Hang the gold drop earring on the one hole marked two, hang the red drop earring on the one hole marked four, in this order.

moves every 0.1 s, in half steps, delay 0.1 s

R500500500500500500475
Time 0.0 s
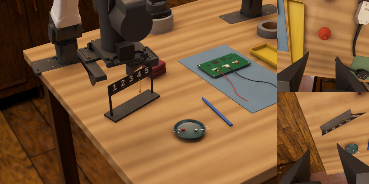C534 R481629447500600500591500542075 L616631510500600499591500542075

R503500502500506500500
R508500509498516499500
R515500517498532499500
R517502524497546500500
R521504529498558499500
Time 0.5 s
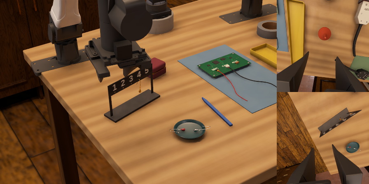C534 R483629449501600499596500529050 L616631510500600499591500542075

R522506533498566499500
R524506534498572499500
R526508535500574497500
R526512535500574497500
R526516535501574498500
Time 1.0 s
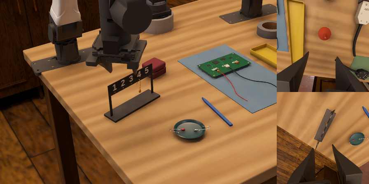C534 R488631457501600498597499475050 L616631510500600499591500542075

R524520531503568500500
R520522523503558500500
R515520517502544501500
R510516510500532500500
R505512504500522500500
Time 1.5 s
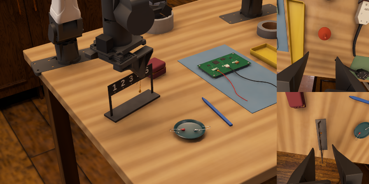C534 R493635463500600500575500433050 L616631510500600499591500542075

R502506501
hold
hold
R496504499497504498497
R490508500497506495496
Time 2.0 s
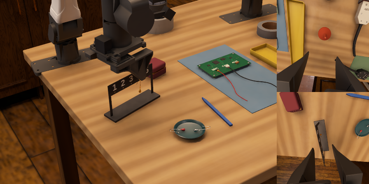C534 R493636464500600499570499428050 L616631510500600499591500542075

R489512501495506493497
R488512499495506493500
R493508499497504495497
hold
R500502500500502500497
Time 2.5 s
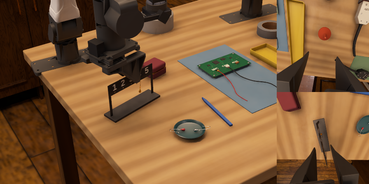C534 R490638464504600496567494426041 L616631510500600499591500542075

R500500500
R500500500500500500497
hold
R500500500500500500497
hold
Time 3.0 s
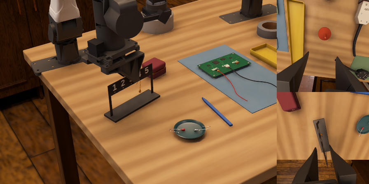C534 R490639464504600496566494425032 L616631510500600499591500542075

R498500499500500500497
hold
R500500500498500499497
hold
R500500500500500500497
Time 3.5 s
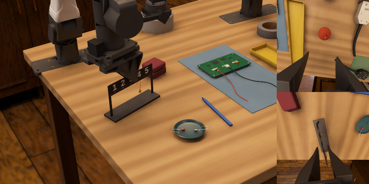C534 R490639464504600496566494425026 L616631510500600499591500542075

hold
R500500500500500500497
hold
R500500500500500500497
hold
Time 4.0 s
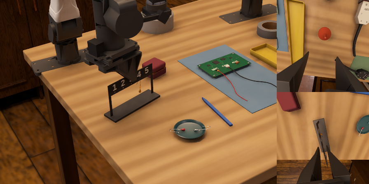C534 R490639464504600496566494425017 L616631510500600499591500542075

R500500500500500500497
hold
R500500500500500500497
hold
R498500499500500500497
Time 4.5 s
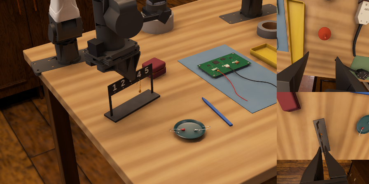C534 R490639464504600496566494426011 L616631510500600499591500542075

hold
R500500500500500500497
hold
hold
R500500500500498500500
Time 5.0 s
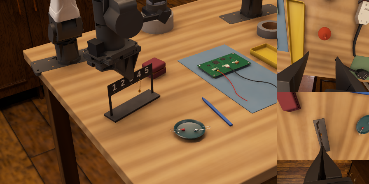C534 R490639464504600496566494425001 L616631510500600499591500542075

R497500498500490500500
R492500497500482500500
R489500494500470500500
R488500493500464500500
R488500493500462500500
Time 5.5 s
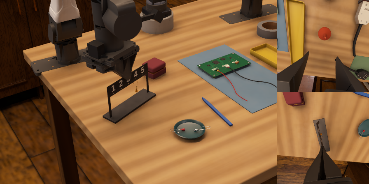C534 R488639463504600497578495438001 L616631510500600499591500542075

R491500493498464499500
R495500493498470499500
R497500495498478499500
R500500497500486497500
hold
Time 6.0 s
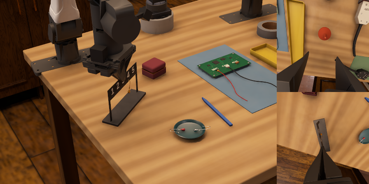C534 R486639462503600497589496455001 L616631510500600499591500542075

hold
R504498498
hold
hold
R503498500501500498529
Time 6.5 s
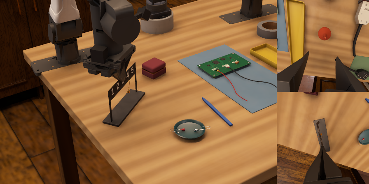C534 R486639462504600497590496456001 L616631510500600499591500542075

hold
hold
hold
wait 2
R503490500
R502474501
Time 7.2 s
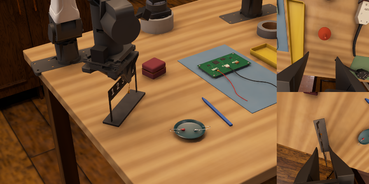C534 R486639462504600498590496456030 L616631510500600499591500542075

R503466502498502493500
R503468502494508485500
R500474503493518477500
R495480506496530469500
R490488510503542467497
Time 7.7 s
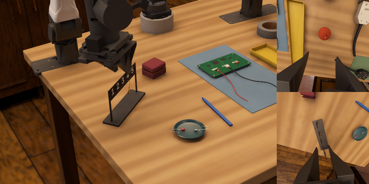C534 R486632462514599494585485450030 L616631510500600499591500542075

R486498512510552465500
R483506512516556464497
R483510512518558464500
R483514512520558465497
R484518513522556466500
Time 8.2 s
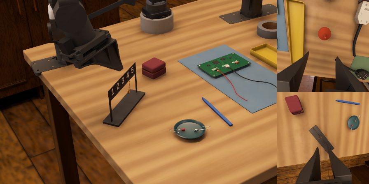C534 R482633465538592493550473418021 L616631510500600499591500542075

R489528514526556467497
R496542512530556468500
R501548508531550471497
R506548502527544475500
R508540496520536480500
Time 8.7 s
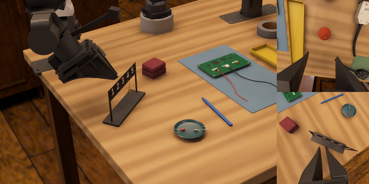C534 R480640468555583492509485402015 L616631510500600499591500542075

R508530496516526487500
R505520497510518490500
hold
hold
hold
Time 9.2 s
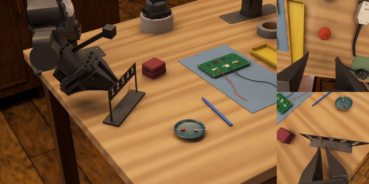C534 R481647468562578490488497401015 L616631510500600499591500542075

hold
R512506501501498498500
R522512502501496498500
R523512500
R521510499
R516510500
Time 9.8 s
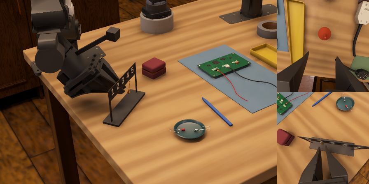C534 R484648468562578491490497401015 L616631510500600499591500542075

R511508499
hold
hold
hold
R503502500
R504502498
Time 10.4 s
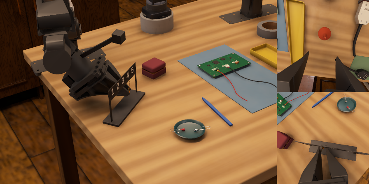C534 R487649468563577491490497401015 L616631510500600499591500542075

hold
hold
hold
R500500500500500500497
R500500500500500500496
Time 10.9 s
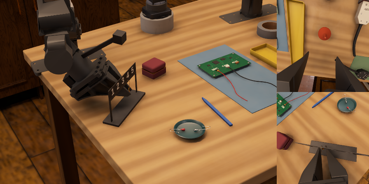C534 R487650468563577491490497401014 L616631510500600499591500542075

hold
R500500500500500500497
hold
R500500500500500500497
hold
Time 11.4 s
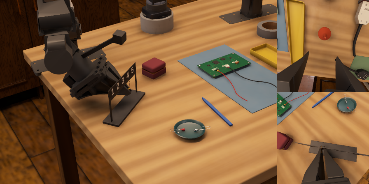C534 R487649468563577491490497401005 L616631510500600499591500542075

hold
R499502502
R494502501
R490502503500500500509
R486500504500500500509
R486500504500500503509
R486498504500500503509
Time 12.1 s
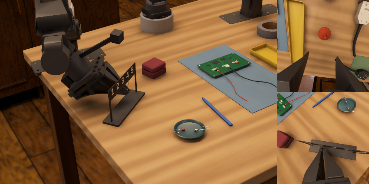C534 R485649468563577491490497401005 L616631510500600499591500542075

R488498503500500503509
R493500502500500500509
R496500502500500500509
R499500502500500500509
R499500502502500501509
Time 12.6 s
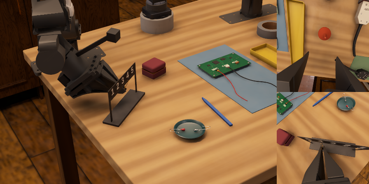C534 R484649468563577491490497401005 L616631510500600499591500542075

R499502502500500503509
R499502502499500502509
R497502500500500500509
R499502502502500501509
R500502500502500501509
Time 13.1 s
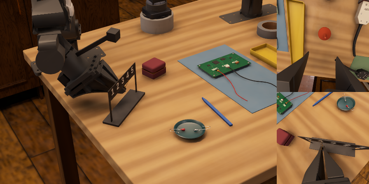C534 R484649468563577491490496401005 L616631510500600499591500542075

R500502500502500501509
R499502502500500500509
R497500500500500500509
R499500502500500500509
R502502501
R504504501
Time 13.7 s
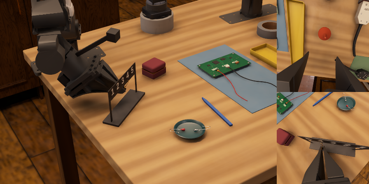C534 R484649468563577491490497401005 L616631510500600499591500542075

R504504498
R506504499502500501500
hold
R504502498
R502500497
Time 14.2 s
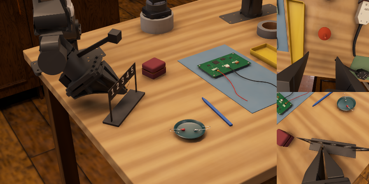C534 R485649468563577491490497401005 L616631510500600499591500542075

R502498497
R503498500
R503498500
hold
hold
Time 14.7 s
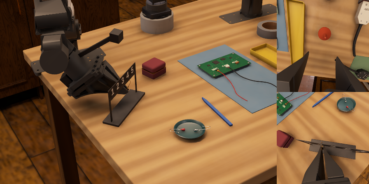C534 R486649468563577491490497401005 L616631510500600499591500542075

hold
R494498501500502500509
R490496500500502500509
R488494503500500500509
R486492504500500500509
R485488506500500500509
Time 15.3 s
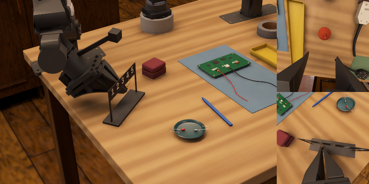C534 R484648468562578491489497401005 L616631510500600499591500542075

R486486504498500499509
R489484504498500499509
R495484503498500499509
R499488502500500497509
R500494500500498497500
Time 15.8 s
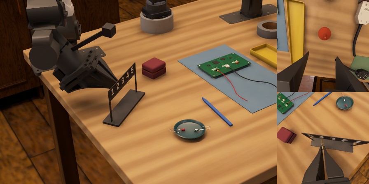C534 R481646469562578490489497401005 L616631510500600499591500542075

R503496500
hold
hold
R504496498
R505498497
R507498498
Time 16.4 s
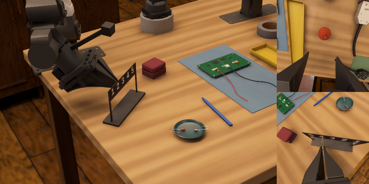C534 R481646469562578491490497401005 L616631510500600499591500542075

R510496497
R510496497
R511494496
R511496496
R511498496
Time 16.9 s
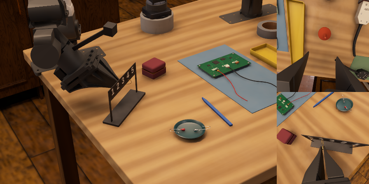C534 R482645468562578491490497401005 L616631510500600499591500542075

R509498495500500500500
R509500495
R508502496
R508502496
R505500497
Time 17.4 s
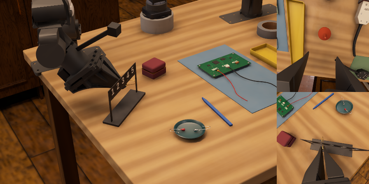C534 R485645468562578491490497401005 L616631510500600499591500542075

R504500498
hold
hold
hold
R496500492
R492502484
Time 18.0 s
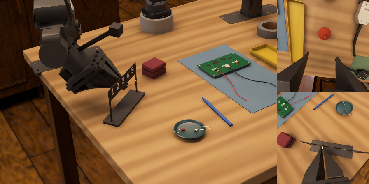C534 R486645467562578491490497401005 L616631510500600499591500542075

R488502473
R483500466
R480500461
R480500461
R485500468
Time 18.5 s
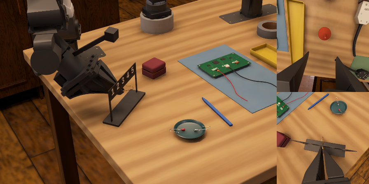C534 R482646460562578491490496401005 L616631510500600499591500542075

R490498480
R496500489
hold
hold
hold
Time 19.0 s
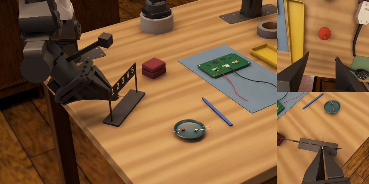C534 R480646456562578491489497401005 L616631510500600499591500542075

R500498500
R499498502501500498500
R497498500
R497498500
R497498500
R498496503
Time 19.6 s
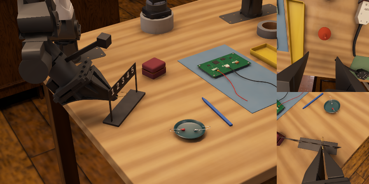C534 R479646456562578491489497401005 L616631510500600499591500542075

R498496503
R498496503498500499500
hold
hold
hold
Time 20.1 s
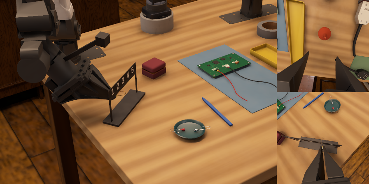C534 R479646457562578491489497401005 L616631510500600499591500542075

R499498502
hold
R495498503
R493498505
R492500504
R492502504
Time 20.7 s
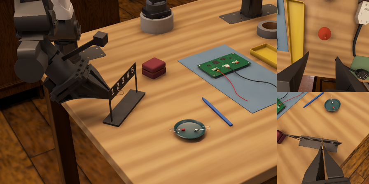C534 R478646457562578491489497401005 L616631510500600499591500542075

R492502504501500498500
R493502505
hold
R498500503
R499498502
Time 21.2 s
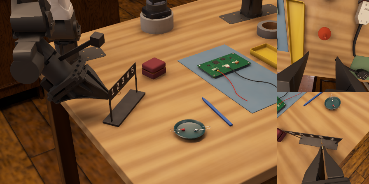C534 R476646458562578491489497401005 L616631510500600499591500542075

R499498502
hold
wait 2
R504502498
R508506496
R509508495
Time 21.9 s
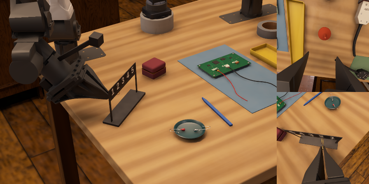C534 R476646458562578491489497401005 L616631510500600499591500542075

R514508496
R514508496
R512508497
R508506499
R507504501
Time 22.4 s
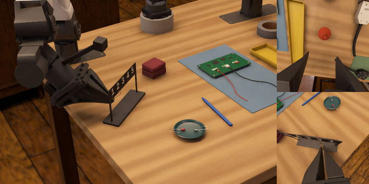C534 R478648457562578491489497401005 L616631510500600499591500542075

hold
R504502501500500500510
hold
R500500500
hold
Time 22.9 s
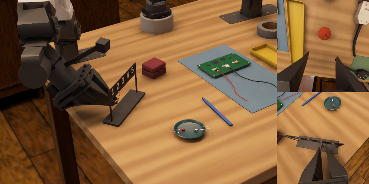C534 R479649457562578491489497401015 L616631510500600499591500542075

R500500500
hold
hold
hold
hold
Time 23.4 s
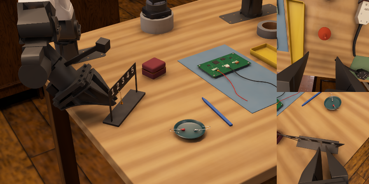C534 R479649457562578491489497401015 L616631510500600499591500542075

hold
hold
hold
hold
hold
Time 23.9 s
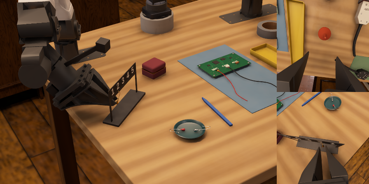C534 R479649457562578491489497401015 L616631510500600499591500542075

R490496500
R480490502
R475478506496490502500
R475464506490480503500
R475450506482464506500
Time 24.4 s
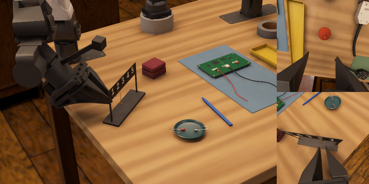C534 R476647457562578492491497400015 L616631510500600499591500542075

R478442505478452508500
R492442504475438509500
R512448501475430509500
R524458499475426509500
R532470498477424507500
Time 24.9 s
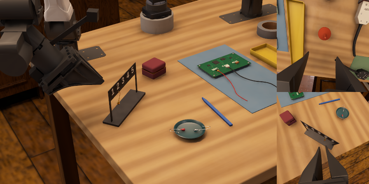C534 R473635458558581502531480407015 L616631510500600499591500542075

R538480494477422507500
R539486492477422507500
R539490490475424509500
R537494488477424507500
R537502486477424507500
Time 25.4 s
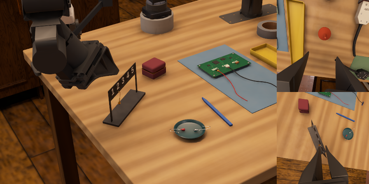C534 R482630456547587518579468448015 L616631510500600499591500542075

R540508485476424504500
R540514485475424503500
R542516485476424501500
R544520483474426500500
R546522483474426500500
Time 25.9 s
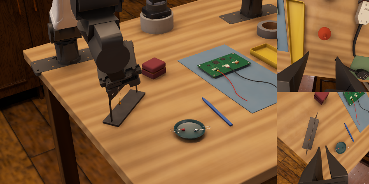C534 R492632452531592523594467510015 L616631510500600499591500542075

R548522481473424499500
R549524477473424499500
R549526477473424499500
R549528477472426501500
R547528479472426501500
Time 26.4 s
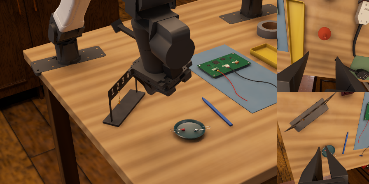C534 R504638447519597516569475568015 L616631510500600499591500542075

R547530476473426502500
R546534477473426505500
R543536481474428507500
R535534484480434510500
R526532487484444510500
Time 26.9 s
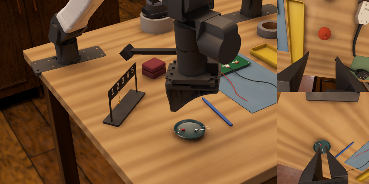C534 R515645442511599503518495598015 L616631510500600499591500542075

R517526491490458510500
R511520493494470508500
R502514497498484506500
hold
hold
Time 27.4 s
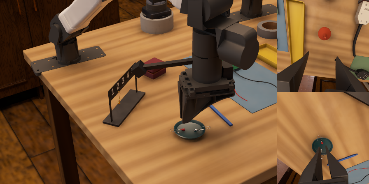C534 R519650440504600498486503599015 L616631510500600499591500542075

hold
R498512496500498500500
R498522493
R498524493
R498522496
R498518499
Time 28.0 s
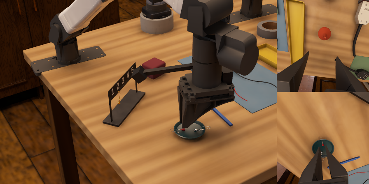C534 R518653439504600498485503599015 L616631510500600499591500542075

R498514499501500498500
hold
R501504498500500500500
hold
hold
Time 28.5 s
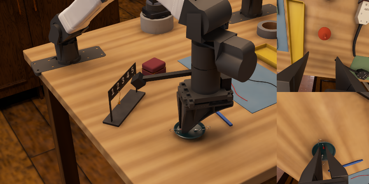C534 R518656439505600498485502599015 L616631510500600499591500542075

R503500502
R507502508500500500497
hold
R502502504500500500497
hold
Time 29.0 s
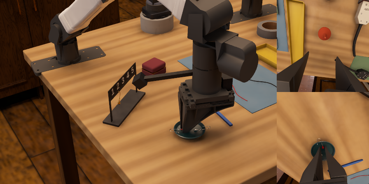C534 R519656440505600498485502599009 L616631510500600499591500542075

R500500500498500499497
hold
hold
hold
hold
R500498500500500500496
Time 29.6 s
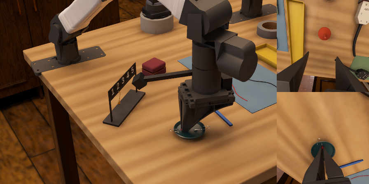C534 R519656440505600498485503599005 L616631510500600499591500542075

hold
hold
R502498501500500500509
R502494501
R499486502502500501509
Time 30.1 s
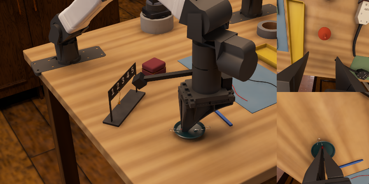C534 R519656440505600498485503599005 L616631510500600499591500542075

R499470502
R500458500
R498468499
hold
hold
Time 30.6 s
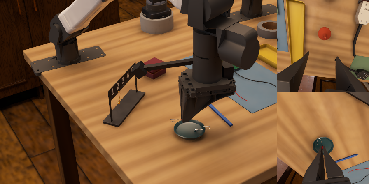C534 R519649440505600498485503599005 L616631510500600499591500542075

hold
R495498506493508505500
R487494513487516510500
R477488525480526515500
R470486535474532520500
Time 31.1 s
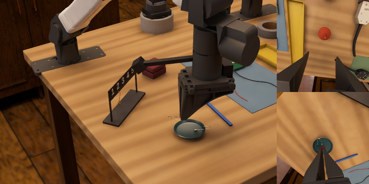C534 R518649441502600494489506599005 L616631510500600499591500542075

R467488545464538523500
R464492553457540522500
R461496556451540520500
R460502557447536519500
R459512559444530517500
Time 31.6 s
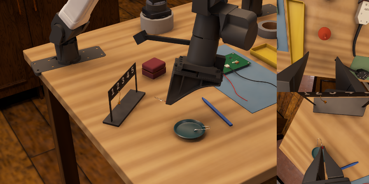C534 R510646452480593469515534593005 L616631510500600499591500542075

R457522561442524515500
R458524553445516512500
R463520544451508510500
R471512531464502507500
R478506518473500505500
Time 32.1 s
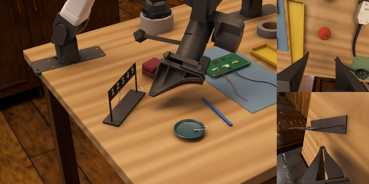C534 R500651466461567437523574564005 L616631510500600499591500542075

R487502507
hold
R499500502497500500500
hold
hold
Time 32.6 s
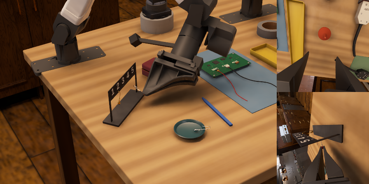C534 R498652468460561431521579558005 L616631510500600499591500542075

R490490500500502503500
R480484502502502504500
R475486509
R474494510
R474500510
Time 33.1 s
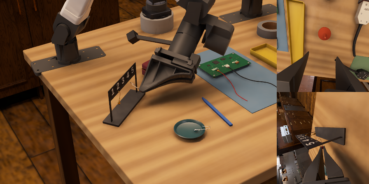C534 R495650468459560432520579558005 L616631510500600499591500542075

R479500511
R483496509
R489490504
R496490502
R500490500
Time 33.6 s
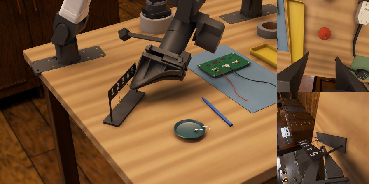C534 R490649470458560432520579558005 L616631510500600499591500542075

R500492500
hold
R500498500
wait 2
R501500498
R502502497
R504502495
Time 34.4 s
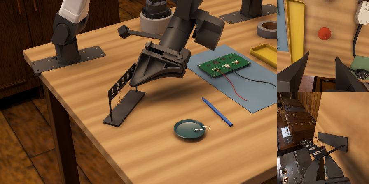C534 R490647470459560432520579558005 L616631510500600499591500542075

R502502494
hold
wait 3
R501500498
R502500497
hold
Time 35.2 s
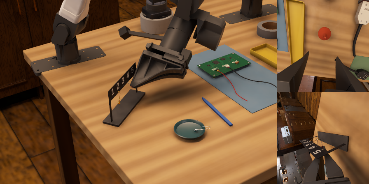C534 R491648469459560432521579558005 L616631510500600499591500542075

R502500497
hold
R502500497
R501498496
hold
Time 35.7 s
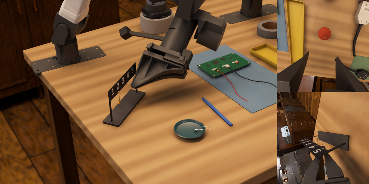C534 R491648469458560432520579558005 L616631510500600499591500542075

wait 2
R502498501
R500498503
R502498504
R502498504
R502498504
hold
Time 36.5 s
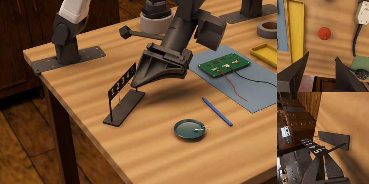C534 R491647469459560432520579558005 L616631510500600499591500542075

hold
hold
hold
R502502501
R503502500
R503502500
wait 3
R503500500
R502500497
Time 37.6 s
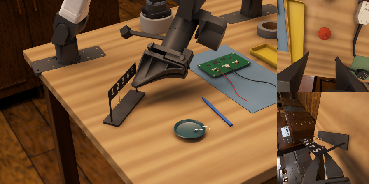C534 R492647469459560432520579558005 L616631510500600499591500542075

R501500496
R501500496500500500500
hold
hold
R501500498
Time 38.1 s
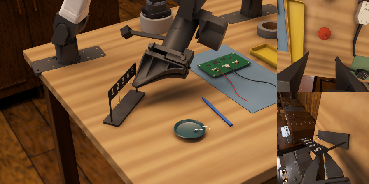C534 R492647469458560432520579558005 L616631510500600499591500542075

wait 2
R502498497
R504498495
R504498495
R505498494
R506500492
R508500493
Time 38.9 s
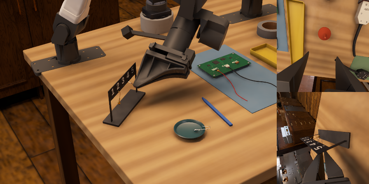C534 R493647468459560432521579558005 L616631510500600499591500542075

R508500493
R506500492
R506500492
hold
R502498497499500502500
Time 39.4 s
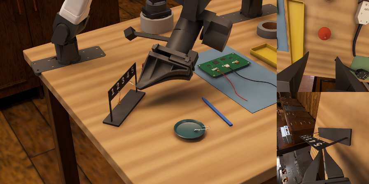C534 R494647466458561432521579558005 L616631510500600499591500542075

R502498497
hold
hold
R498504499500500500509
R494508498
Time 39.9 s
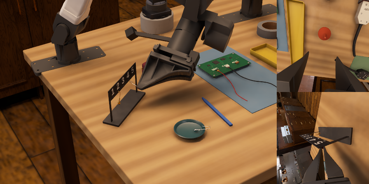C534 R495647466458560432520579558005 L616631510500600499591500542075

R492514501498500499500
R489514504498500499509
R489514507498500499509
R491512508498500499509
R494510508
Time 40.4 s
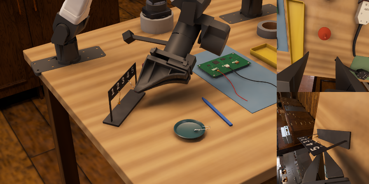C534 R493649467458560432520579557005 L616631510500600499591500542075

R497508508500500497509
R499504504500500497509
R500504503500500497510
hold
R502502501
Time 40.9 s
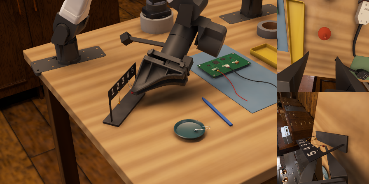C534 R492651468459560431520579557015 L616631510500600499591500542075

R507498501500502500500
R513494503
R520488500503500500500
R522478497503500500525
R526464490502500501500
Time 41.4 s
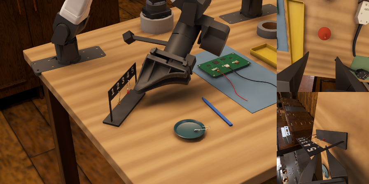C534 R494650468458560432520579557015 L616631510500600499591500542075

R528450484
R528446484
R525448484499500502500
R520458488
R515470491
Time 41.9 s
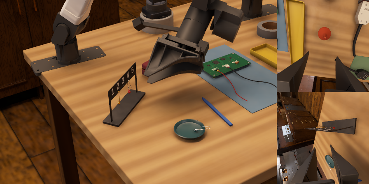C534 R500639465458560432520579558040 L616631510500600499591500542075

R509482495
R502492497
hold
hold
hold
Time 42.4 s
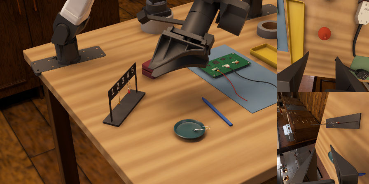C534 R502635464458560432520579557040 L616631510500600499591500542075

hold
hold
hold
hold
hold
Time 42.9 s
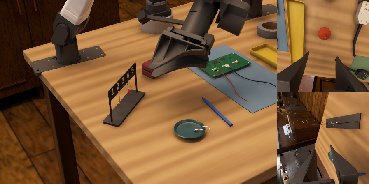C534 R502635464458560432520579557040 L616631510500600499591500542075

hold
hold
hold
hold
hold
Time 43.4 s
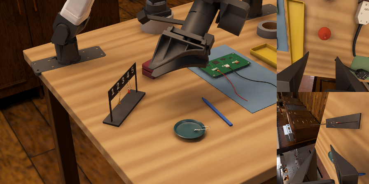C534 R502635464458560432520579557040 L616631510500600499591500542075

done
